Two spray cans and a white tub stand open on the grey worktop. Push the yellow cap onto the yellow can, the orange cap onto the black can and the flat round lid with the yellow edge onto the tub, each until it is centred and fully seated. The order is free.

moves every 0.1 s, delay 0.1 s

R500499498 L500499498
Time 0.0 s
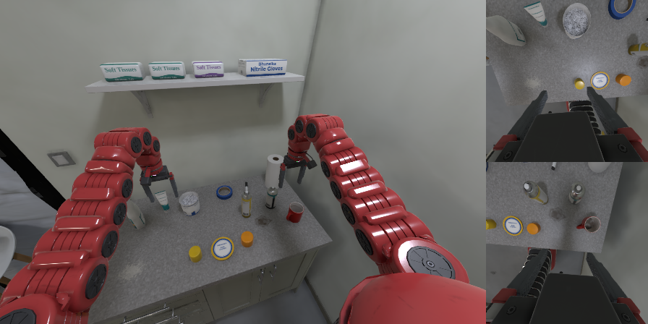C535 R555619382500600500596500528080e568557334 L425623366500600500596500529080e427560317

R500501498 L500501498
R500507498e498507502 L500507498e501506502
R499516498e498516502 L500516498e501514501
R499525498e498525502 L500526498e501524502
R499531499e498529502 L499531499e500530501
R500530499e498529502 L499530499e500529502
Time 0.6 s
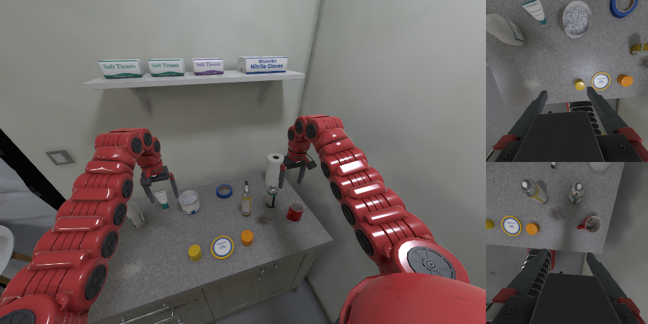C535 R555620382500600500596500528080e568557334 L425623366500600500596500529080e427561317

R500526499e498526502 L499526498e501525502
R500525498e498526502 L500526498e501525502
R500526498e498527502 L500527497e501526502
R500528498e498529502 L500529498e501528502
R500527498e498528502 L500527498e501526502
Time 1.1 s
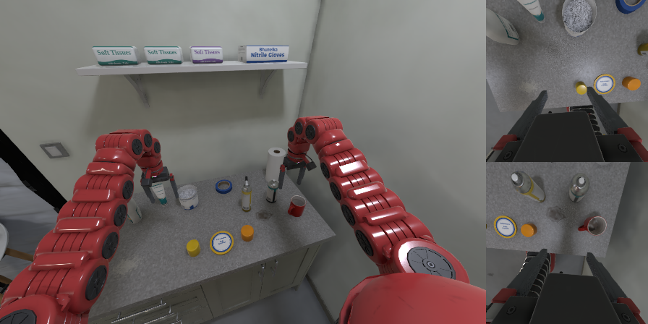C535 R555621382500600500596500528080e568558334 L425624366500600500596500529080e427562317

R499522498e498525502 L500522499e502522503
R499513498 L500513498e501513501
hold
hold
hold
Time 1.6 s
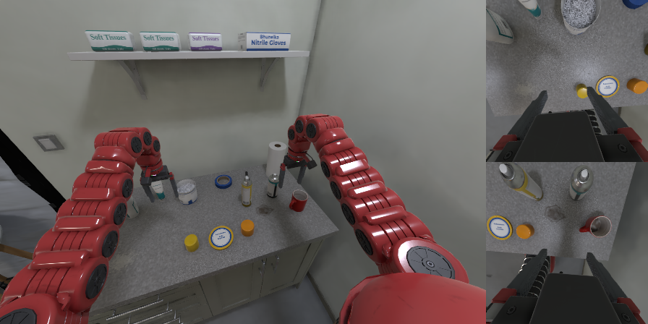C535 R555619381500600500596500528080e568557334 L425623366500600500596500529080e427560317

hold
hold
R489498502502501501500
R476497506504502503500
R458496511508504507500e485512503 Le501498501
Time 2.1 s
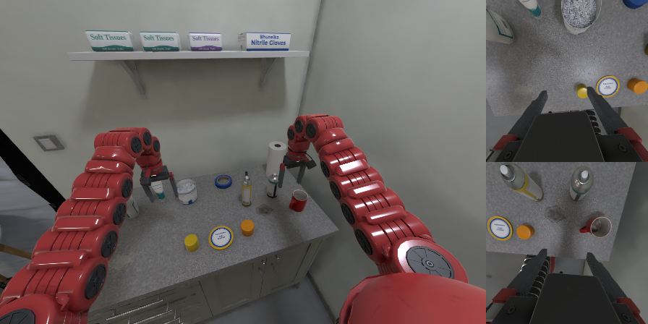C535 R554619382499600501596500528080e567557334 L425623366500600500596500529080e427560317

R444495515510504510500e482517502 Le501498501
R435495518513503513500
R432496519514501515496
R437496517514500515500
R445496515513498515500
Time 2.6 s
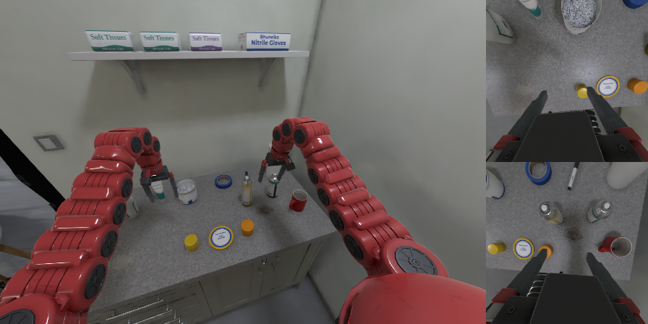C535 R531618389485598516596510525079e561563335 L425623366500600500596500529080e427560317

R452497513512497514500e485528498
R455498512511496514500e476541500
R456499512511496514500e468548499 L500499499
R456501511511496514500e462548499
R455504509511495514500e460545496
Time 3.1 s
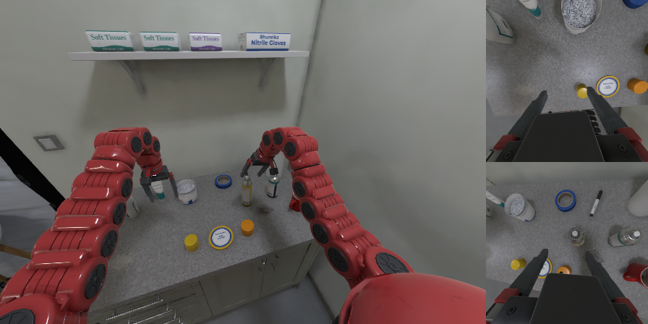C535 R511616395466589530592524532076e552575334 L425623366500600500596500529080e427560317

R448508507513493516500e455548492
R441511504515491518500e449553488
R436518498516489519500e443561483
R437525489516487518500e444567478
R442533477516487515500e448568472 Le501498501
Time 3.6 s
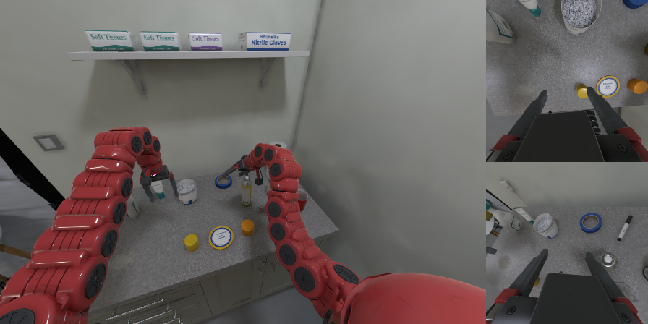C535 R489620398442571539579538548076e534594330 L425623366500600500596500529080e427560317

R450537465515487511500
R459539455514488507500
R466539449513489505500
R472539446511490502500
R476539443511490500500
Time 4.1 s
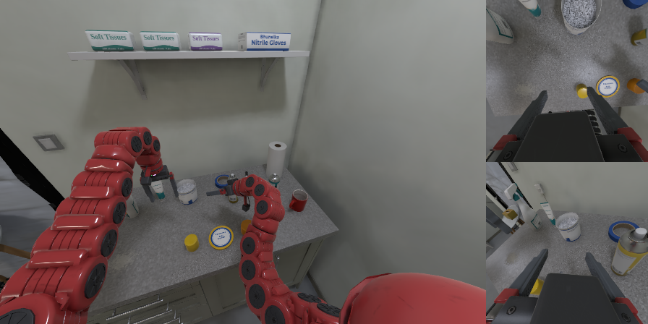C535 R471635383426554541564536568076e515619315 L425623366500600500596500529080e427560317

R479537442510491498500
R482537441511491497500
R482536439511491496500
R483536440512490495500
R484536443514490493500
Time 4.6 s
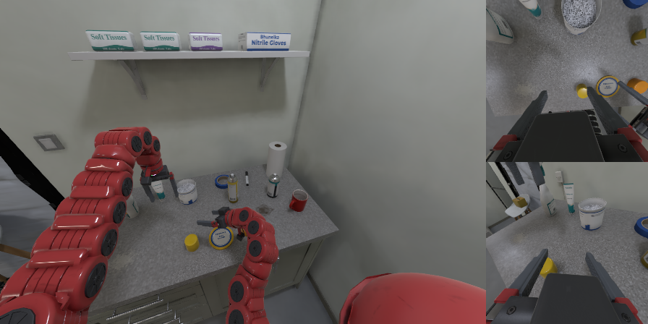C535 R463650360423550539556524580076e507634292 L425623366500600500596500529080e427559318

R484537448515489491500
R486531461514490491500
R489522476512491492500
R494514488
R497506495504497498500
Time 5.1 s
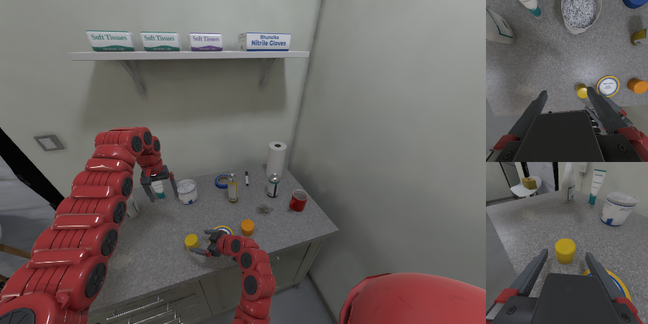C535 R457663344423551538546502589076e508646272 L425623367500600500596500529080e427560318

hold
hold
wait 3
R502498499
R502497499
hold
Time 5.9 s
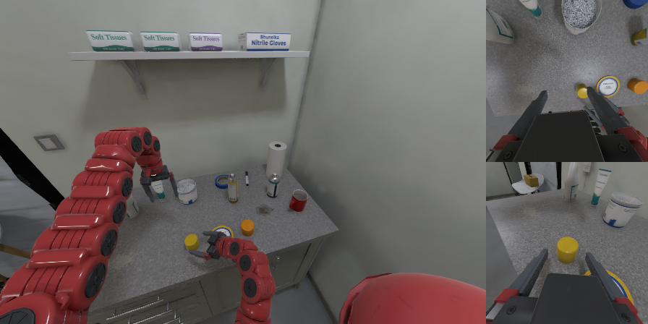C535 R456664343423551538544500590076e509647271 L425623366500600500596500529080e427560318

hold
hold
R492508504
R484517508
R477523512
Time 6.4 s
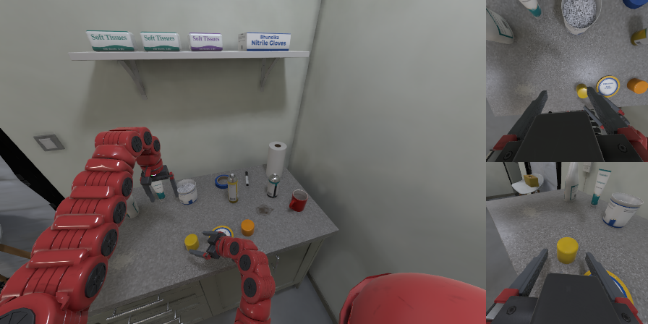C535 R455665344423551538544500590076e509647271 L425623366500600500596500529080e427560318

R475524512
R477521512
R479518508
R486511506
hold
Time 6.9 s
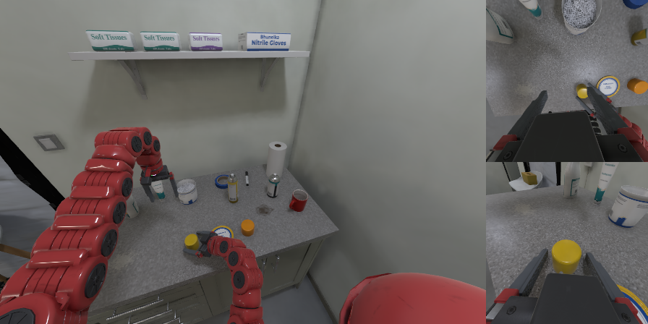C535 R446673349423551538544500590076e506650275 L425623366500600500596500529080e427560318

hold
R500499499500500500474
hold
hold
R501498500
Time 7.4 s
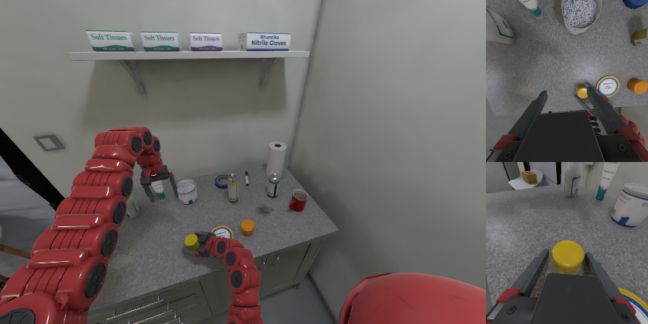C535 R444675349423551538544500590066e505651275 L425623366500600500596500529080e427560318

hold
hold
R501499499500500500493
hold
R501497499
R500489499500500500506
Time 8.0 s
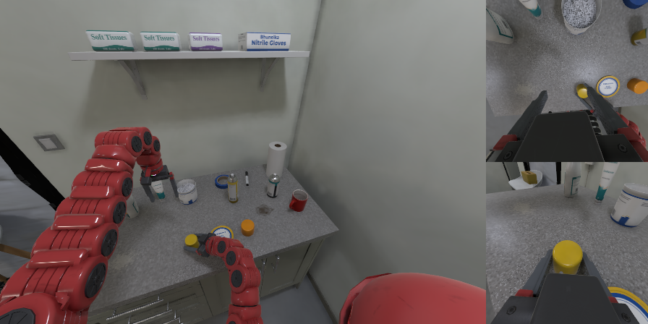C535 R445675349423551538544500590052e505651275 L425623366500600500596500529080e427560318

R502478501500501500500
R508467511500503500500
R516461522500506500500
R524460535500508500500e497479527
R530461544500510500500
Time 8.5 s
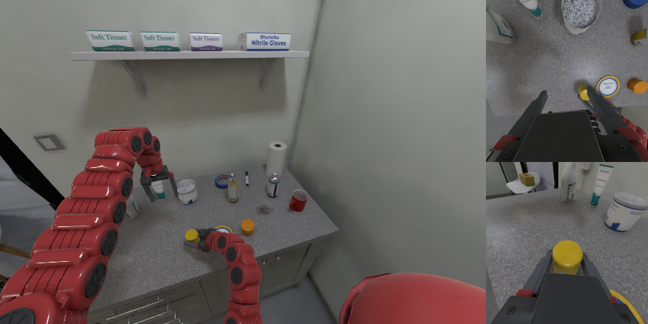C535 R446666352424552540546500589053e504647278 L425623366500600500596500529080e428560318

R532463549500512500500
R532463551500513500500
R532463551500515500500
R532460551501516500500
R532459549501518500500
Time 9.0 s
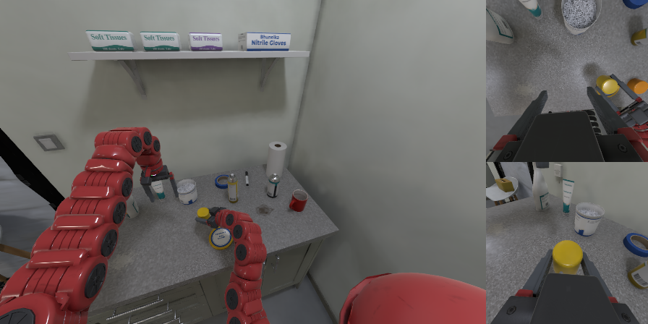C535 R459651371432552552560500580053e505638292 L425623366500600500596500529080e427560317

R533457548501520500500
R534457546501521500500
R536458545500522500500
R539460544500522500500
R541464544500522500500
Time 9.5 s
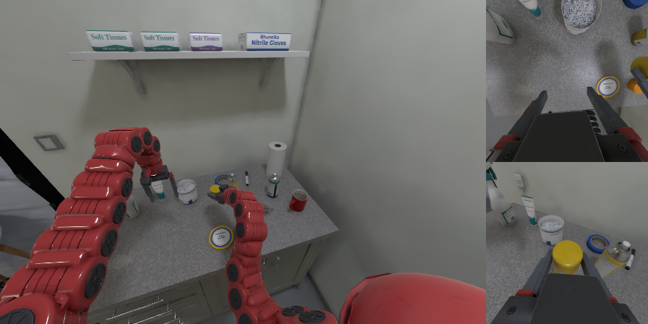C535 R472635391448552568579500561053e505628304 L425623366500600500596500529080e427560317

R542469545501521500500
R540476545501520500500
R530484539501516500500
R519494530501512500500
R509498518501507501500
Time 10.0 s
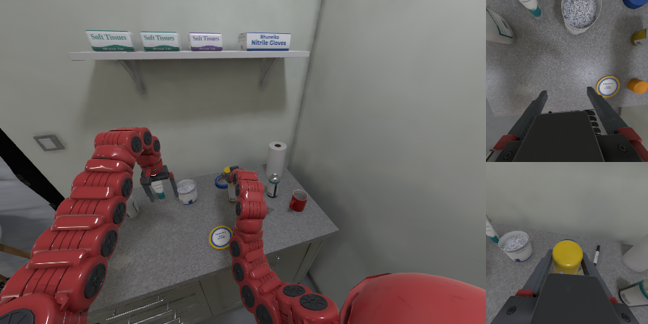C535 R488623410470552580593500536053e507619317 L425623366500600500596500529080e427560317

hold
hold
R500500499500500500500
hold
hold
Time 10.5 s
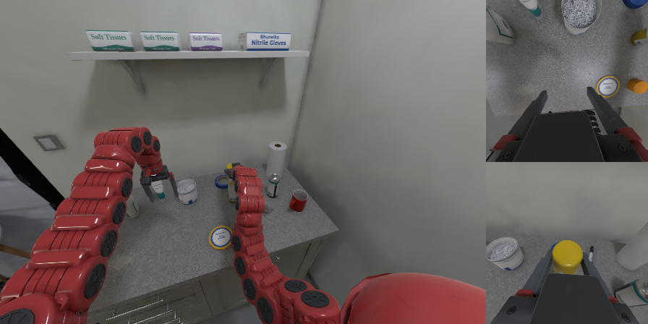C535 R490623415474551582595500530053e508619319 L425623366500600500596500529080e427560317

hold
hold
R500499498
hold
R500499498
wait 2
R500505504
R500510509
R501516509
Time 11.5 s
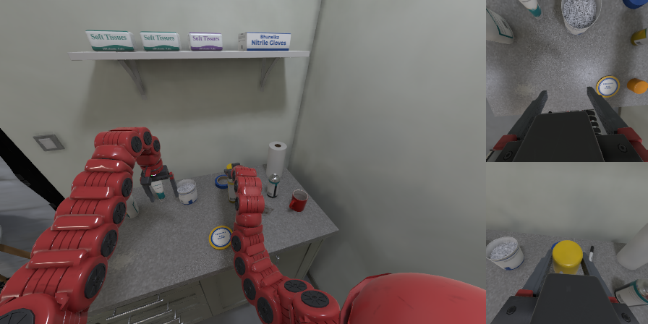C535 R490624415474551582595500530053e508619319 L425623366500600500596500529080e427560317

R501519506500500500504
R501520502
R500519500500500500490
R500516499
R500512499
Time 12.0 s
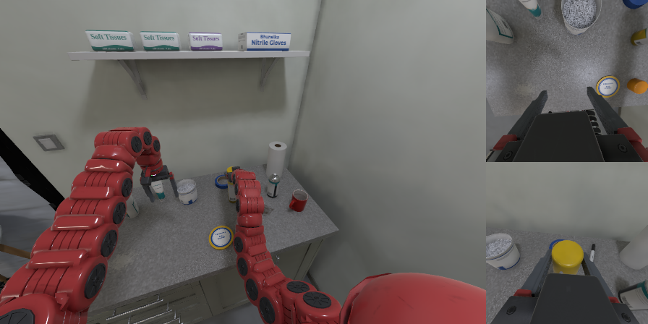C535 R490631418474552582595500530055e510623319 L425623366500600500596500529080e427560317

R501509499
R501508499
R501511499
R501512500
hold
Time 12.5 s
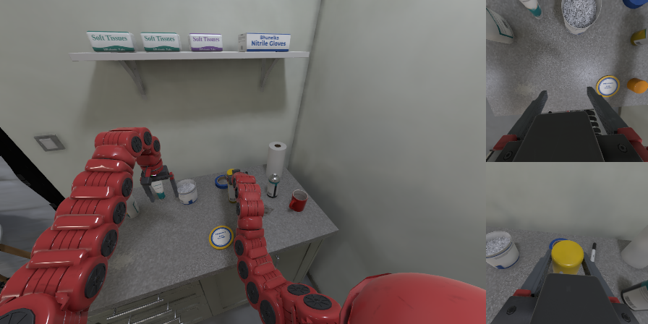C535 R490634418474550582595500530056e510625319 L425623367500600500596500529080e427560318

hold
R500505500
R500499500499500499520
R500498500
hold
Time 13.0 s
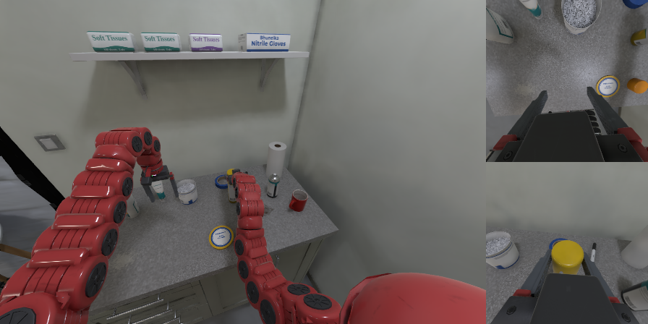C535 R489634418474551582595500530056e510625320 L425623367500600500596500529080e427560318

hold
hold
R501496498
R501497497
R504497490
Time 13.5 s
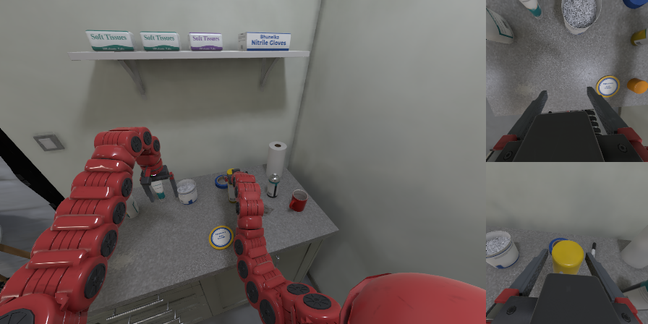C535 R490634418474551582595500530076e510624319 L425623366500600500596500529080e427560317

R507496480e494502486
R511496466499502500500
R514499454497505499504
R516509446495509498500
R516520443495513497500
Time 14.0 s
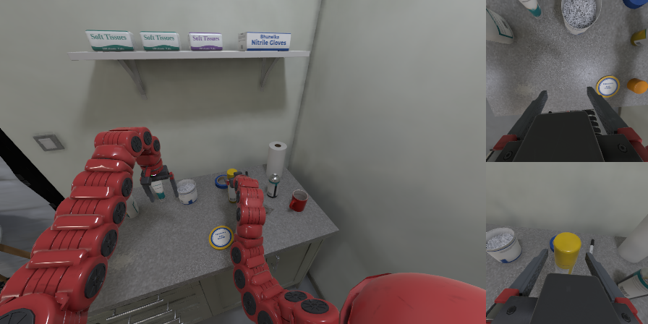C535 R492632409476552582596500529076e507626312 L425623366500600500596500529080e427560317

R516533442494516498500
R516537443495519498500
R516540443495521499500
R516540443496522499500
R516539442497522499500
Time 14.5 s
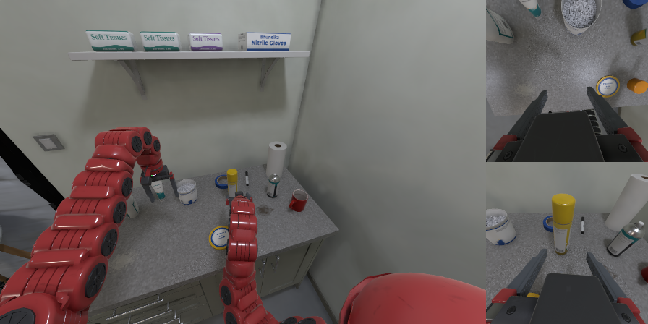C535 R499643386494557582600499508080e500635291 L425623366500600500596500529080e427560317

R516536442499521499500
R516534442500520499500e500523442
R515530446502518500500e504521444
R512527457503514500500
R509522471504510500500
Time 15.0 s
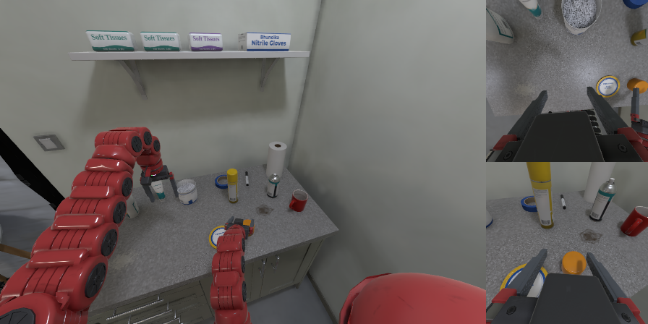C535 R505658363517558580598499480080e499645267 L425623366500600500596500529080e427560318

R506516485
hold
hold
hold
hold
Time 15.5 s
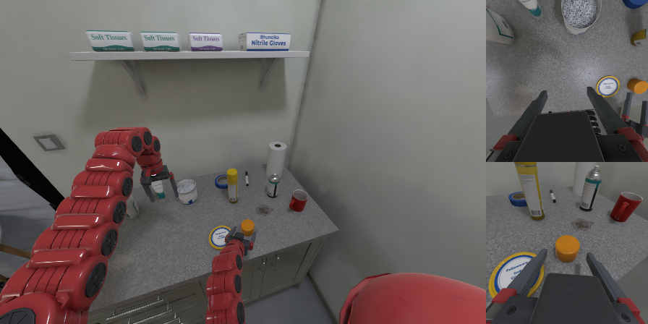C535 R507664356523555580596500472080e502649259 L425623367500600500596500529080e427560318

R503508507
R506517516
R509524525
R510525527
R509521526
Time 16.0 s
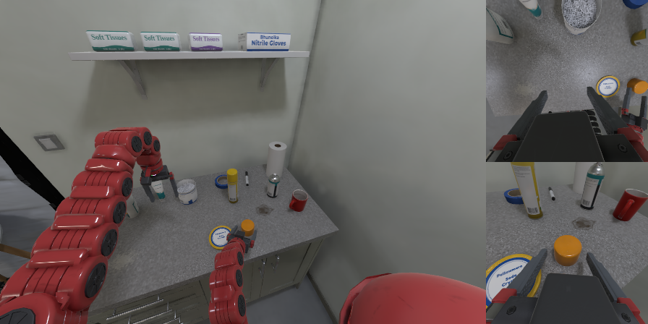C535 R508670362524555580596499471080e502651261 L425623367500600500596500529080e427560318

R508518523
R506510515
R503504508
hold
R500500499500500500477
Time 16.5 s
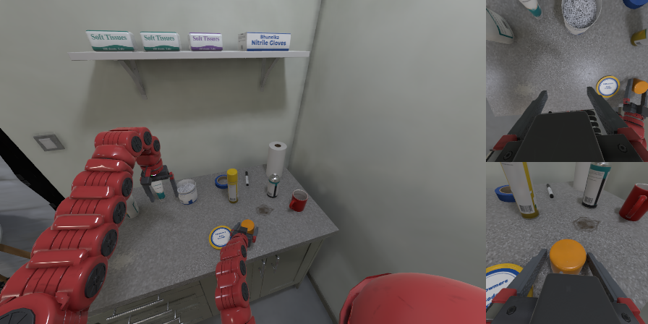C535 R511675369524555580596500472080e504653268 L425623366500600500596500529080e427560318

hold
R501499499
hold
R501497500
R500489499500500501493
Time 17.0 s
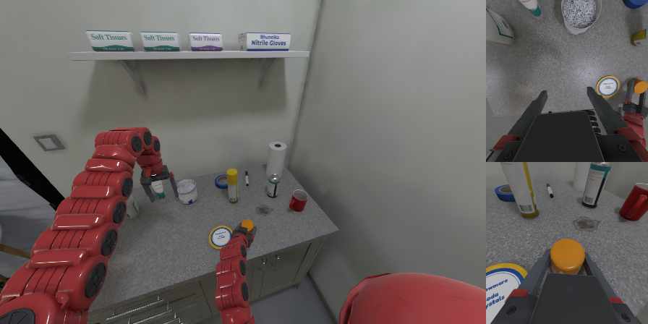C535 R511676369524555580596500471061e504653268 L425623366500600500596500529080e427560318

R502478501
R509468511500498500500
R518462524500497500506
R527462537500496500500
R531464544500495500500
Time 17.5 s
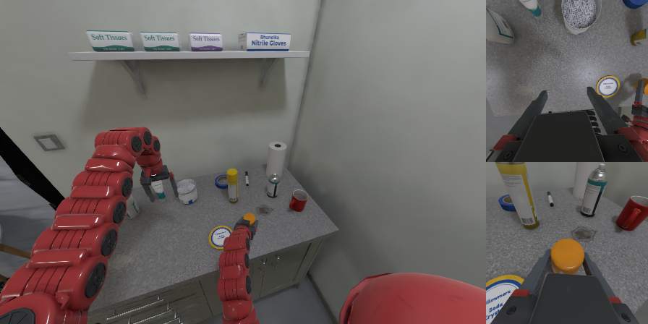C535 R514666374522556580596500473059e504650272 L425623367500600500596500529080e428560318

R533463548501494500500
R532463549501494500500
R532463547500493500500
R531460547500493500500
R532459546500493500500
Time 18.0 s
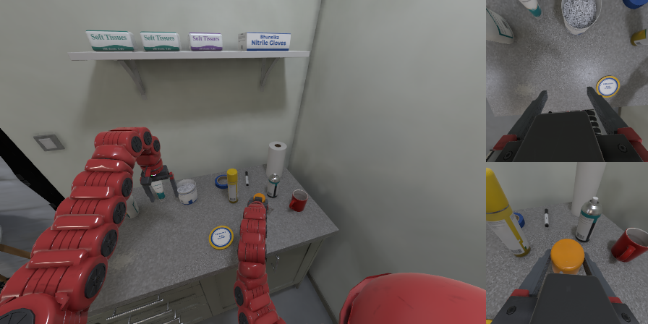C535 R526652393516556582598500481059e510643294 L425623366500600500596500529080e427560317

R532458545501493500500
R535461544500493500500
R536464545501493500500
R537470546500493500500
R535476545501494501500
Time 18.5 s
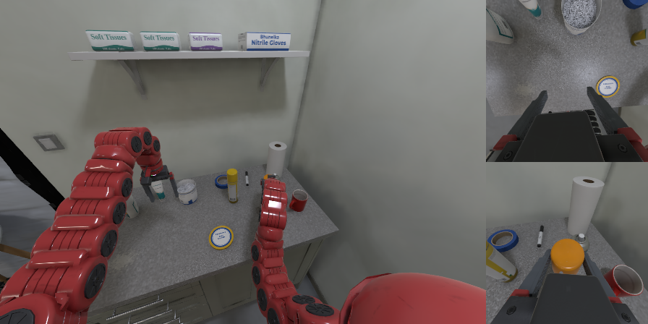C535 R540636412509556583600499490059e524631316 L425623366500600500596500529080e427560317

R527486538501495501500
R518494529501496501500
R509498517
hold
hold
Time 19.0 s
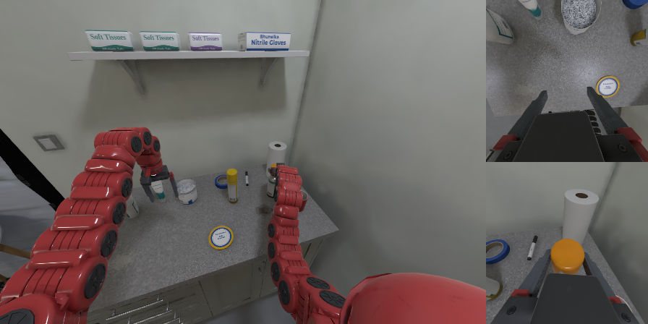C535 R549633426503556583600500496059e538622328 L425623366500600500596500529080e427560317

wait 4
R499498499
hold
hold
R499504502
R500511505
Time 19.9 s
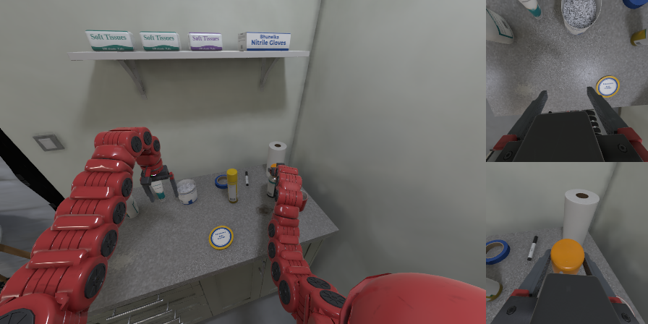C535 R549633426503555583600500496059e538622329 L425623366500600500596500529080e427560317

R500516505
R500519503
R500520500
R500519499500500500490
R500515499
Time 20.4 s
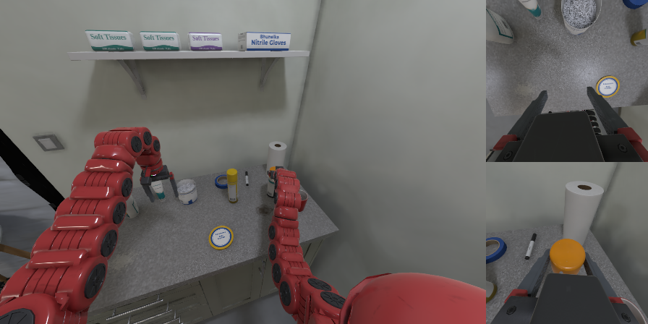C535 R549640428503556583600500496062e539625328 L425623366500600500596500529080e427560317

R500511499
R500508499
R500507498
R500510499
R500511499
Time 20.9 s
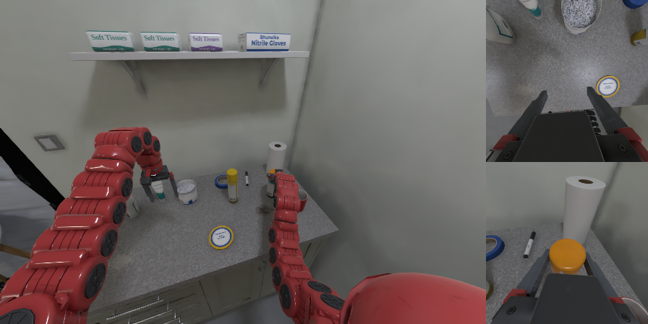C535 R549643428503554584600500496064e539628327 L425623366500600500596500529080e427560318

hold
hold
R500504500 L504501507505501499500e495503493
R500499500498500500516 L507502514512502498500e490510486
R500497499e501496503 L513505523520504496500e487526477
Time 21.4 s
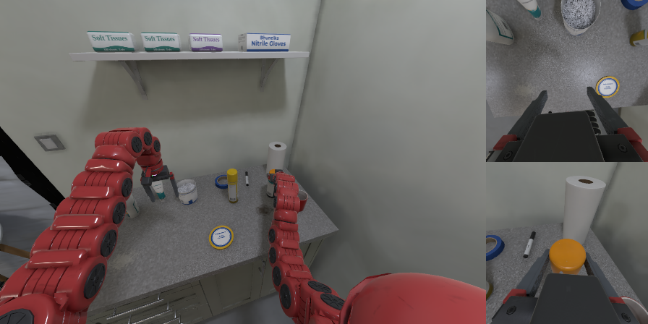C535 R549643429503555584600500496064e539628328 L425623368500600502596499528080e427560318

Re498496501 L518505528526505494460e488540473
R500495494e498498501 L519504525526505494500e492542474
R501495490e495500496 L517503518522505494500e496536477
R500495487 L513503513517504496500
R500496487 L513503512515505497500e502526487
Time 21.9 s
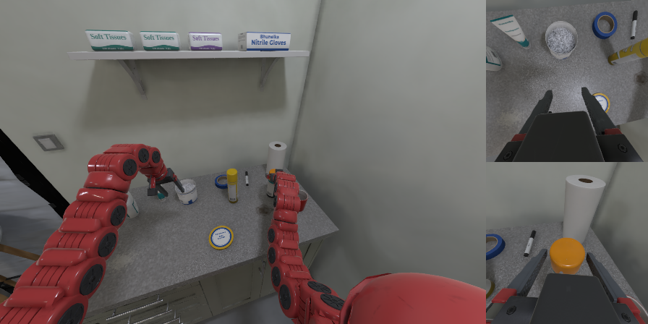C535 R549642426503556583600500496080e538628327 L431625377507595531597486520051e424572308

R500497488 L513503512514505498500e515536491
R500496486 L514502512514505498500e529546497
R500496481 L513506507514505498500e543554500
R499497477499500500500 L513512503513506498500e549553500
R498498474 L513518498512506499500e549546497
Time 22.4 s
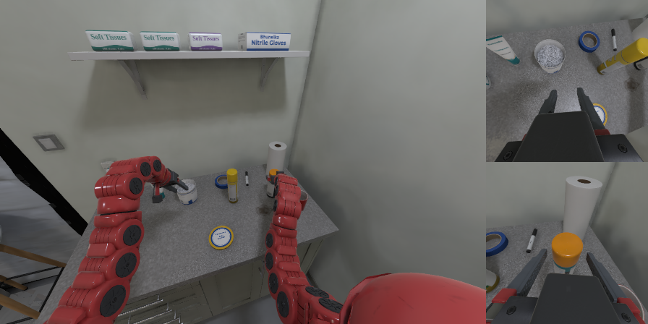C535 R549641420503555583600500496080e536629323 L437626382513586549598480509040e431586304

R499495474499499500500 L513520498511506500500e542537495
R498496469498499500500 L517521496512509501500e542535491
R496497457 L524528490514514503500e547541488
R495497451e491506482 L531535482516520506500e549549483
R496494462503500500500e489510474 L536541473516525510500e549549478
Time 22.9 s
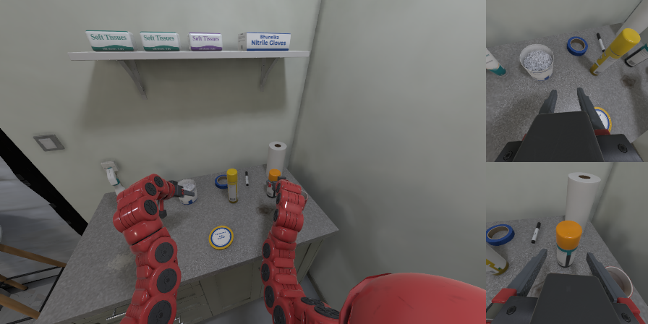C535 R548640407502557582600500497080e533631316 L444635380521576561597479492040e450603301

R499491479507500500500 L537542468514528515500e542544475
R501491493510501500500 L537539467512529518500
R503490499510501500500 L536536468510529521500
R503492500 L533530470509528522500
L532527472508527524500
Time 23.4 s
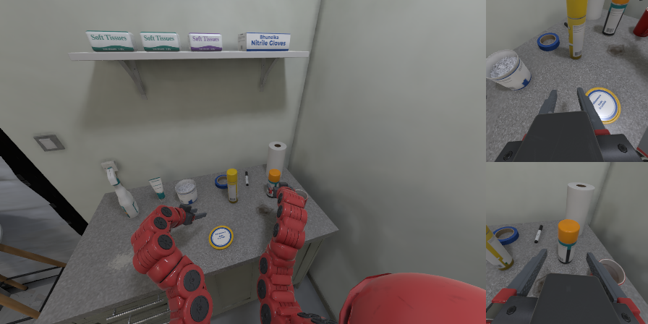C535 R547637401503548587600500497080e529636308 L458651368531570565588504453040e467620292

L530522475508526525500
L528519478508525526500
L526516481509524527500
L524513485511523528500
L522510488512521529500
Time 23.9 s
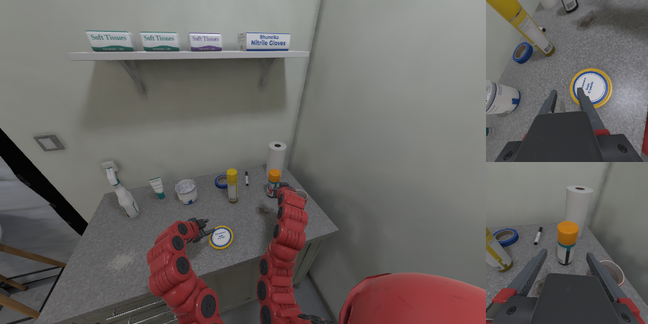C535 R548636401503547588600500497080e529636307 L469660359528572563560539430040e475632282

L520510491513518529500
L518508494515516529500e512528467
L515506498518514528500e509529464
L512505500519511527500
L509504502520507526500
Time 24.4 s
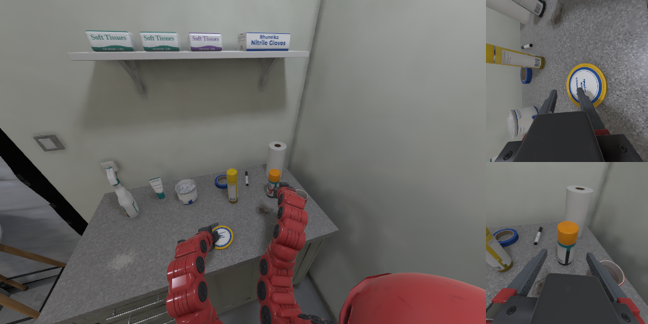C535 R548636401503547588600500497080e529636307 L476664357515568572520569430040e480643270

L506502504519503521500
L503502503515501515500
L501500502510500508500
hold
hold
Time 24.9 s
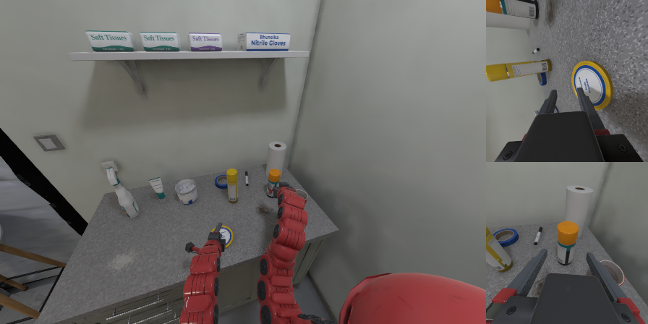C535 R548636401503547588600500497080e529636307 L478665358504554584498584446040e480652258

hold
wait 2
L499499498
L498499498
hold
hold
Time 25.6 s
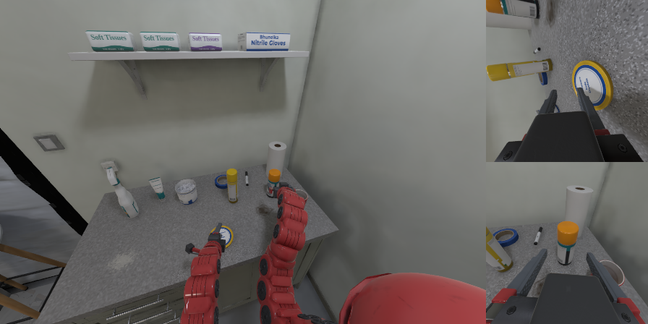C535 R548636401503547588600500497080e529636307 L478665358504553585498585447040e480653257

hold
L500500499
L500506503
L500512507
L500515509
L500515507
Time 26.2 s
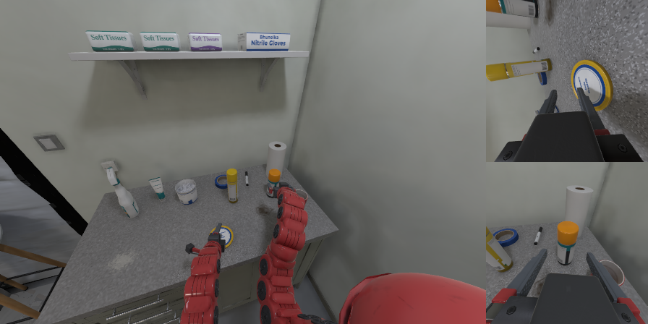C535 R548636401503547588600500497080e529636307 L478667359504553585498585447040e480654257

L500512504
L500511500
L502507493502500500500
L504505485504500500500
L507504475506500500500e506508466
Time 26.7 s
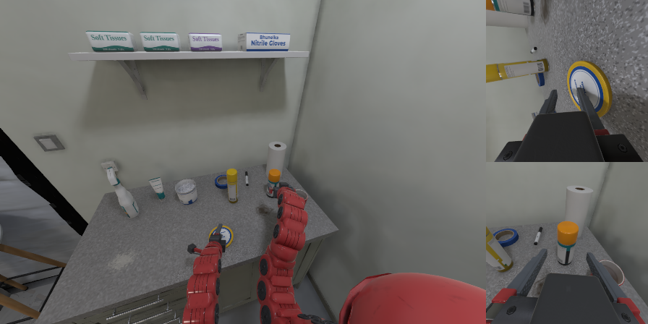C535 R548636401503547588600500497080e529636307 L478671361504552585498586448039e479656257

L509505467507500500500e508508456
L511505462508500500500
L511504460510500499500
L512504460511500499500
L511505461509500499500
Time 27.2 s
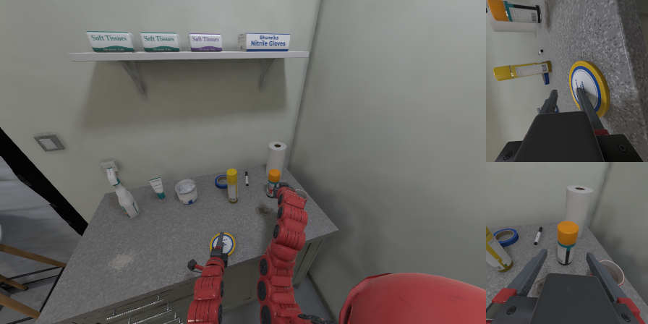C535 R548636401503547588600500497080e529637307 L481671350504541591498591459038e481659240

L510504467507500500500
L507504474504500500500
L505499484
L503494491
L501493496499501500500e496499500
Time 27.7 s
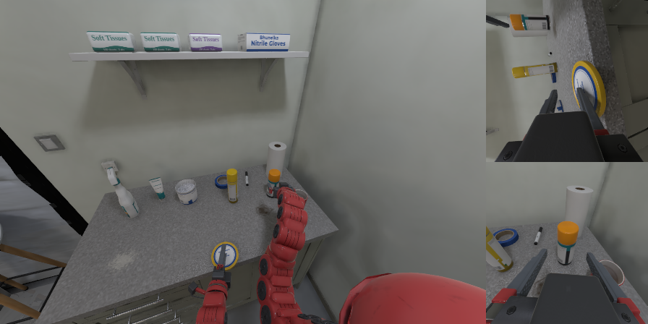C535 R548636401503547588600500497080e529637307 L484670338503530595499595470039e483659224

Le489503503
L500497499500500500500e482508504
Le479509505
Le477509506
Le476508506
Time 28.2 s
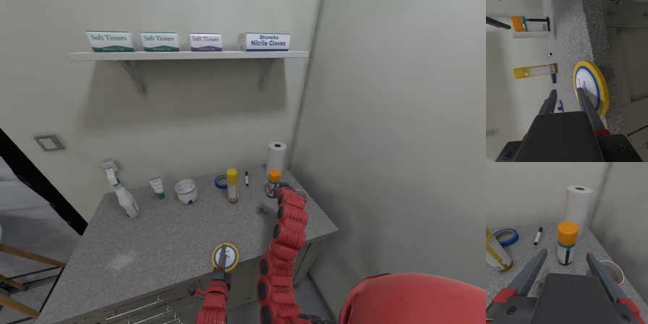C535 R548636401503547588600500497080e529636307 L485669337504531595498595469040e478660224

Le475507507
Le474505508
Le473504510
Le472502511
Le472501512
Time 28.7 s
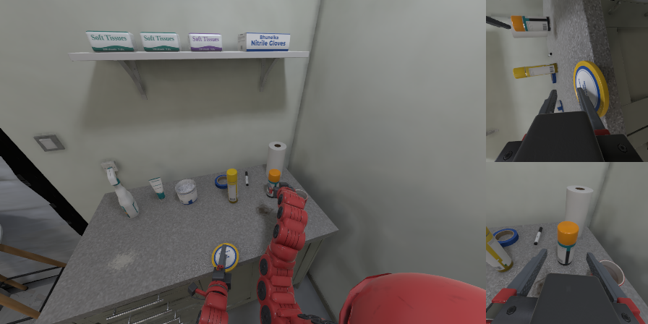C535 R548636401503547588600500497080e529637307 L485669337504531595499595469040e468663226

Le472500513
Le472498515
L500498499500500500484e473496516
L500496493501500500500e477495506
L500493483504500500500e485497490
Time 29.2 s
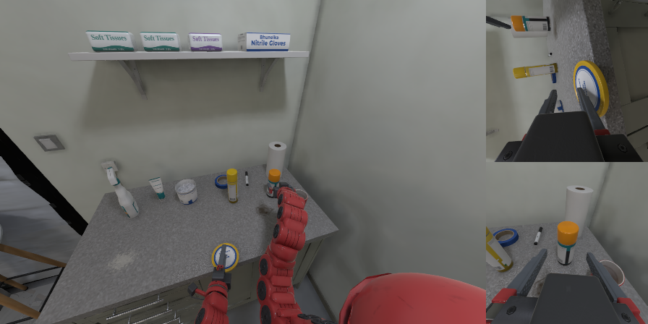C535 R548636401503547588600500497080e529636307 L485669337504531595499595469036e457662232

L499494472508499500500
L498499463512499499500
L497505459515499499500e503509442
L498508459516500500500e503508443
L501514464515501501500e495508458
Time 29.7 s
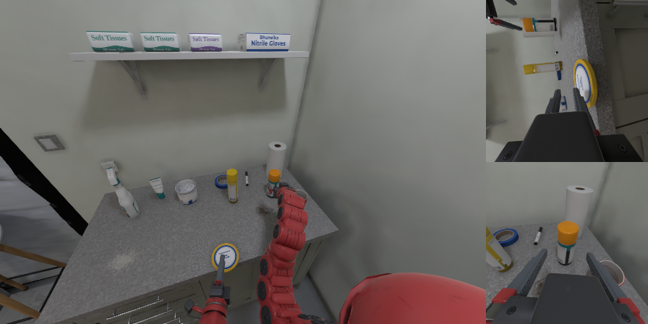C535 R548636401503547588600500497080e529637307 L484668327503520598500598480024e454663220

R500499499 L503520473512502501500e485510480
L503521484510502500500e479511500
L502522492508501499500e480511511
L501516497506501499500e488509512
Le495505507
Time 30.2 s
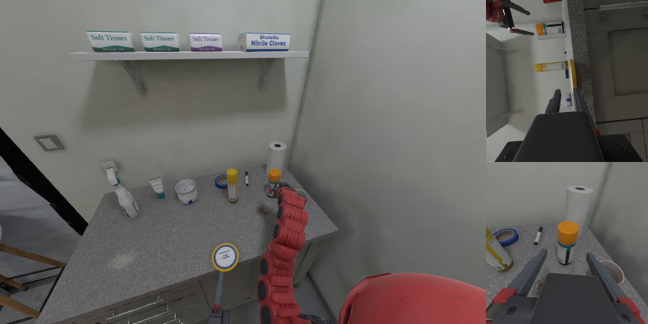C535 R548636401503547588600500497080e529636307 L484675317504502600499600498024e448667212

hold
hold
hold
L500500499
L500500500
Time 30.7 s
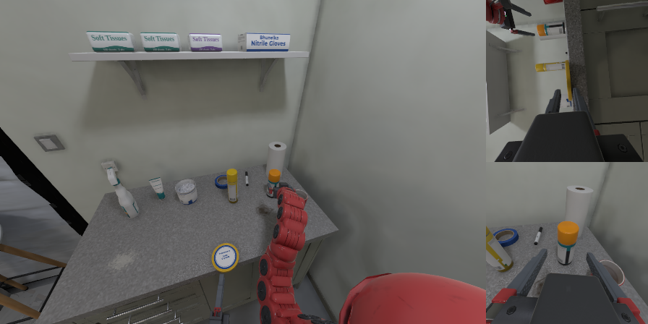C535 R548636401503547588600500497080e529637307 L484678317504499600500600501024e447669213

L501501505
L502501511
L502501515
L502500515
L501500510
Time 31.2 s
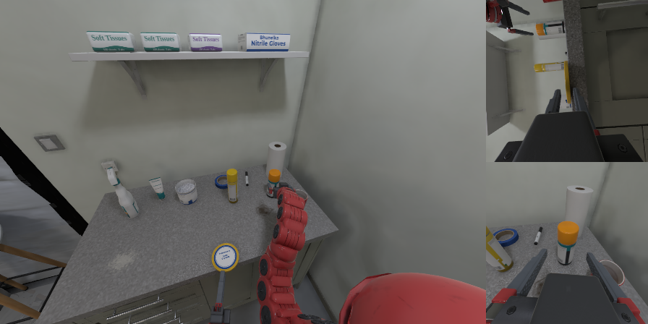C535 R548636401503547588600500497080e529637307 L484678321504499600500600501024e448669216

hold
hold
L500499499500500500476
hold
hold
L501499499
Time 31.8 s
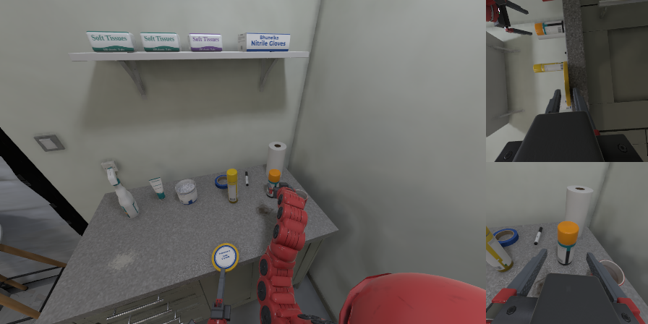C535 R548636401503547588600500497080e529637307 L485679323504500600500600500021e449670218

hold
hold
L500498499
L500490499
L500479499
L499465500500498500500
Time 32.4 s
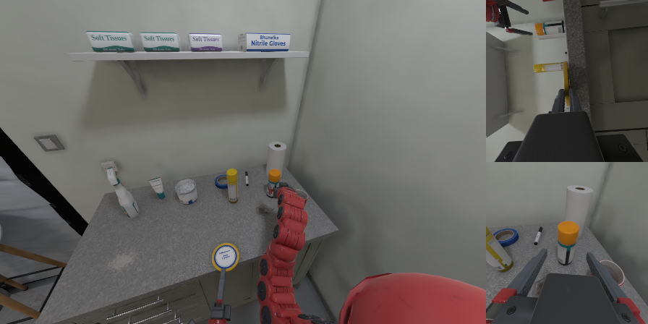C535 R548637401503547588600500497080e529637307 L485677323504500600500600500008e449670217

L495454503500496500500
L488447513501493500500
L480445524501491500500
L472449536502490500500
L467456544501490501500
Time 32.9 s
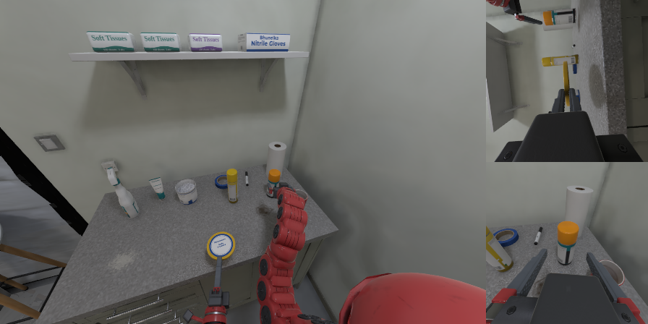C535 R548636401503547588600500497080e529637307 L481659327496501600500600499008e459665215

L462462549501491501500
L460469551500493500500
L458475551500495500500
L456480551500496500500
L453484550500496501500
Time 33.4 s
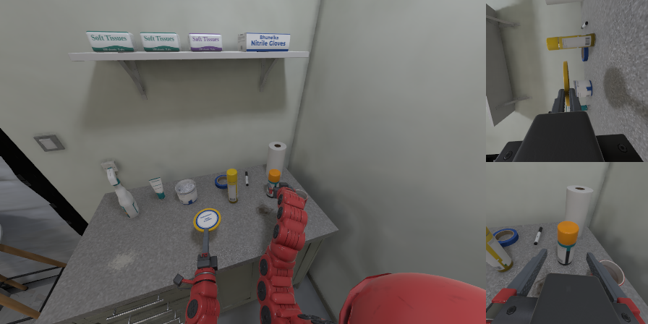C535 R548637401503547588600500497080e529637307 L466646348486500599500600500008e461664234

L451487550
L450491550
L449494550499498500500
L449496550
L450499551
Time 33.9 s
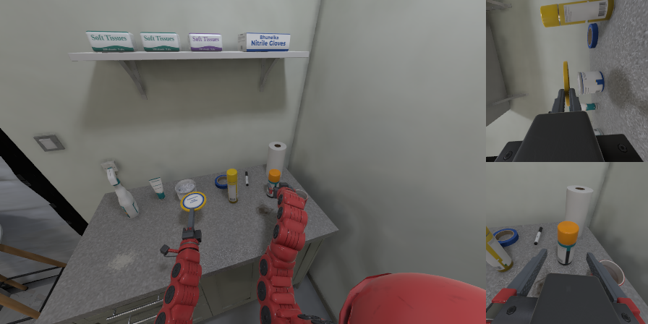C535 R548636401503547588600500497080e529637307 L447641369483499599499600501008e448659254

L453502553
L457506554499499499500
L464510554499498499500
L474512551
L484514542
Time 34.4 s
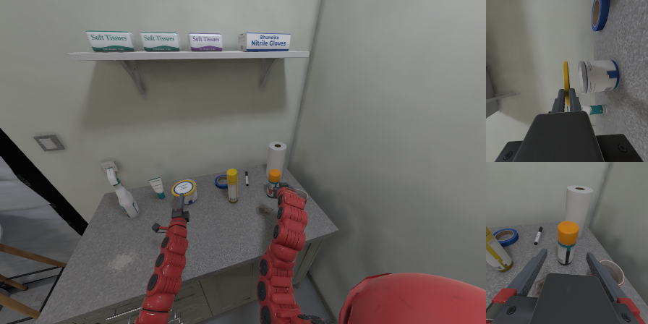C535 R548636401503547588600500497080e530637307 L430643392482499598500600501008e440654273

L492513530
L497508517
hold
hold
hold
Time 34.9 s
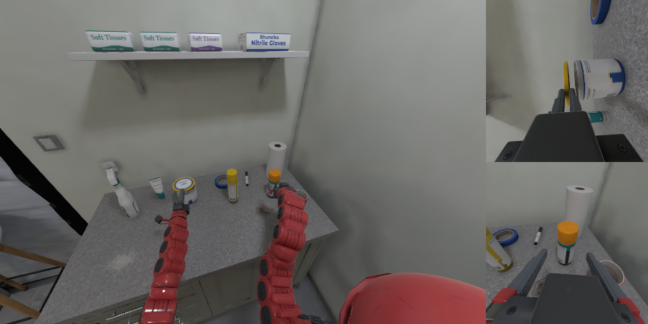C535 R548636401503547588600500497080e529637306 L427647402481500598500600500008e443652285

hold
L499504499502500500500
L500509499503500501500
L500515499504500501500
L501515499504500501500
L501515499504501501500
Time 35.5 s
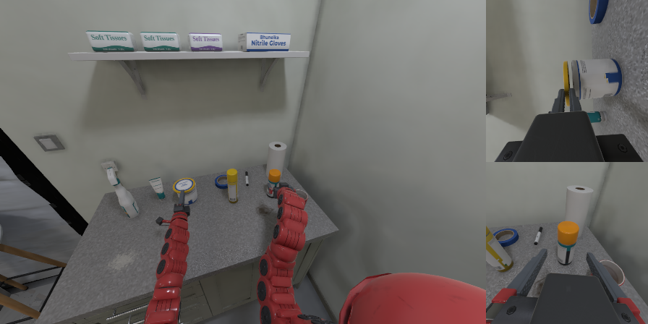C535 R548636401503547588600500497080e529637306 L427650402480498598499600502008e447655285

L503504500505501501500
L503501501505501501500
L503500502503501501511
hold
hold
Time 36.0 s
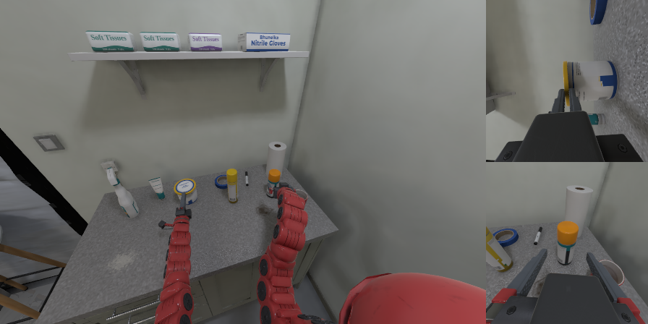C535 R548636401503547588600500497080e529637307 L428653402481490598498600510011e454655287

hold
L500500496
L501500491
L501504487498500500500
L500509487495500499500
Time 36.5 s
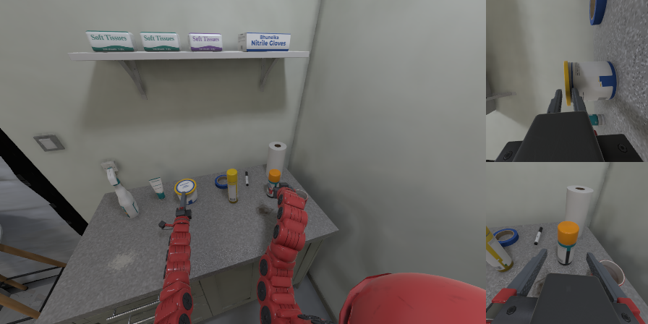C535 R548636401503547588600500497080e529637306 L428654402482490598498600510019e454655287

L500499491494500499500
L499493495495499499500
L499486497495499499500
L500480500
L501479505
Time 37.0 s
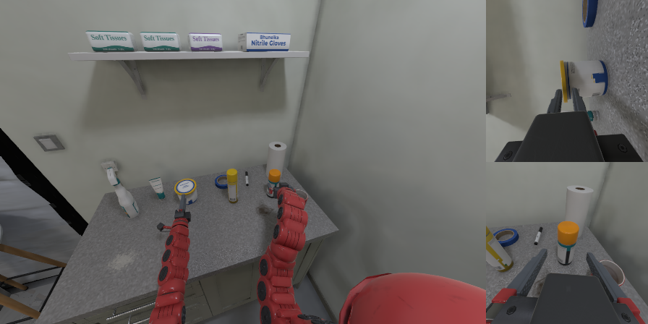C535 R548636401503547588600500497080e529637306 L427655399482498598499600502019e448658282

L500483510
L498493512
R500499499 L497498511
L498498509
L499497505
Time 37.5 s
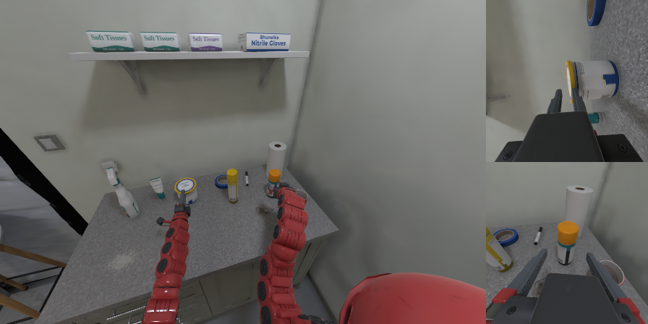C535 R548636401503547588600500497080e529637306 L427650402482499598500600501019e445654285

L500491499499500500500
R500499499 L501487494499500500481
L501486496495500499500
L500488500492500498500
Re500500502 L500489508489500498500e489457512
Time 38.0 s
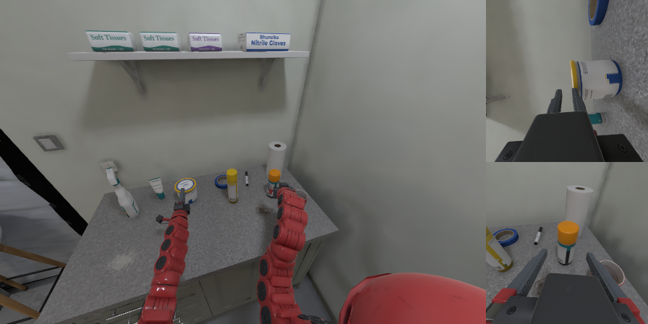C535 R548637401503547588600500497080e529637306 L427648403481501598500600499017e442650285

Re499500501 L496489515487499498500e501453521
L493493520485498497500
L493497525484499496500
L494500529482499496500
R500498499 L495501529483500497500
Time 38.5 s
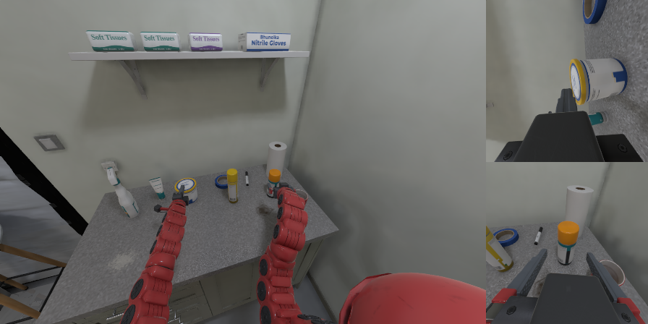C535 R548636401503547588600500497080e529636306 L425645409481519596504598481000e441634293

L498498526485501497500
L500498516
hold
R500499498 L500498501497500500500
hold
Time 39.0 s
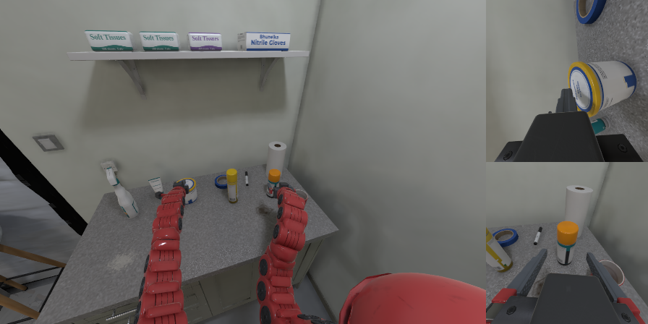C535 R548636400503547588600500497080e529636306 L424646418483536592507593465000e445625306

R500499499
hold
L500501500
L499506501
L498510503
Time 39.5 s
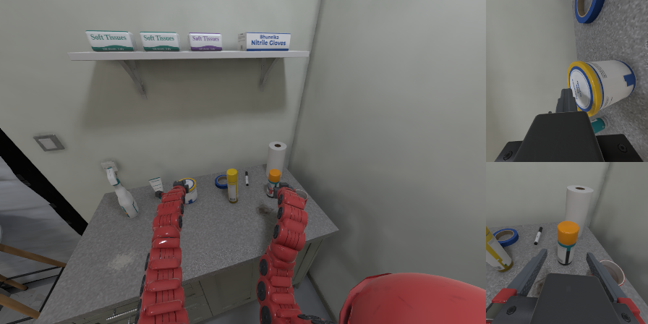C535 R548636401503547588600500497080e529636306 L424646419483538591507593463000e446624307

L499512502
L499510501
L500508499
L501509499
L500511499
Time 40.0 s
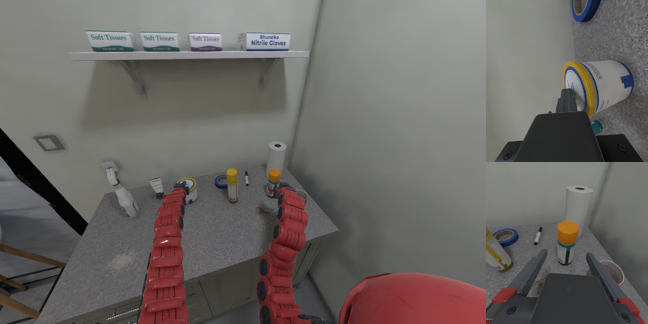C535 R548636401503547588600500497080e529636307 L423650420483537591507593464000e446626308

L500512499
hold
hold
L500502499
L501494499
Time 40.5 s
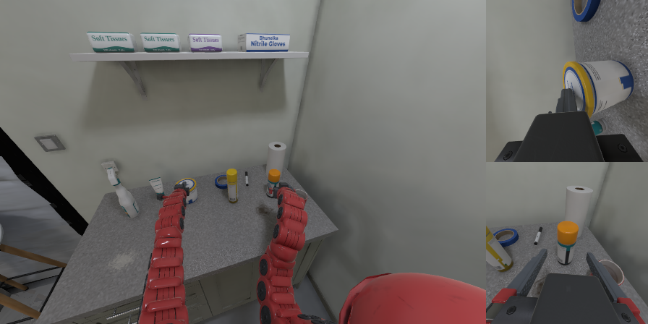C535 R548636401503547588600500497080e529637308 L423650421482535592506594465000e446627309

R499499500 L501485496
L502478492e498489495
L503469482e493490486
L504467471500500500540
L506468460500503501540
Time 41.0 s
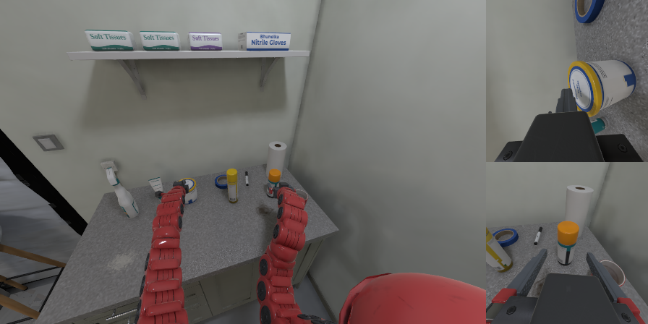C535 R548636400503547588600500497080e529636306 L424645418483538591507593463000e445624306

L510471453500506501540
Re500500501 L512480448499505501540e458502456
Re500500501 L513488448499502500540e466507460
L511493455499499499539e480512470
L507492467501497498500
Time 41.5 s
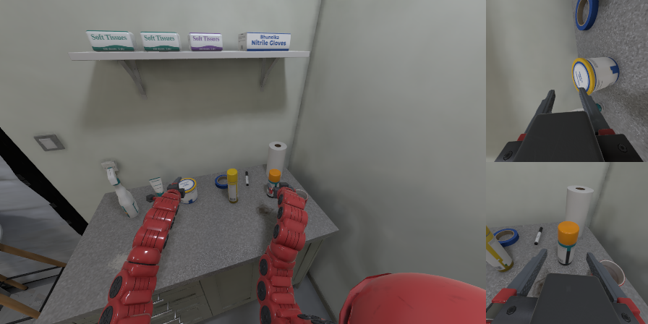C535 R548636401503547588600500497080e530636307 L427635400484537591504593463055e432624290

L503494481
hold
R500499499 L500498497
hold
hold
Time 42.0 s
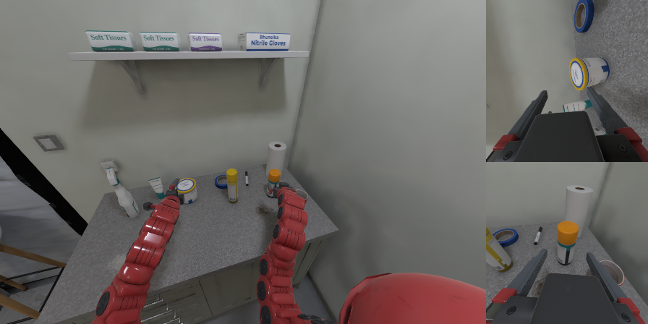C535 R548636401503547588600500497080e529636307 L429633391482537591507593464080e429626284

hold
R500498499
hold
L501498499
L501497499
hold
L501498499
hold
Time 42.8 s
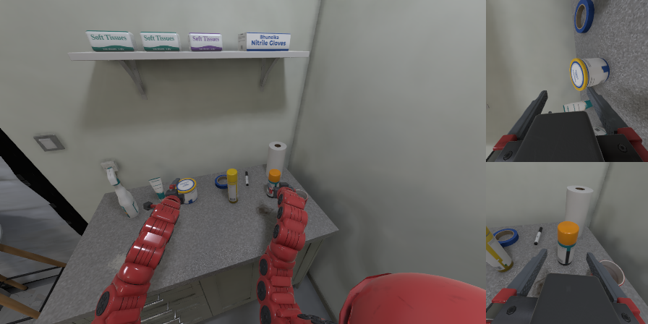C535 R548636401503547588600500497080e529636307 L429633391483537591507593464080e429626284

hold
hold
hold
hold
hold
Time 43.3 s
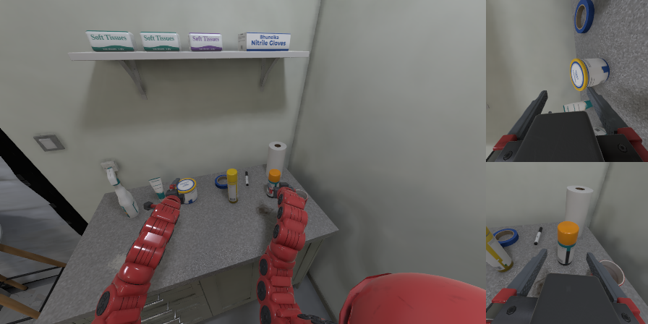C535 R548636401503547588600500497080e529636307 L429633392483537591507593464080e429626284

hold
hold
hold
hold
hold
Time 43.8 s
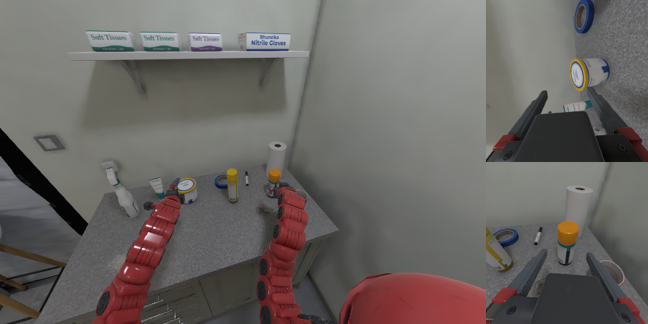C535 R548636401503547588600500497080e529636307 L429633392483537591507593464080e429626284

done
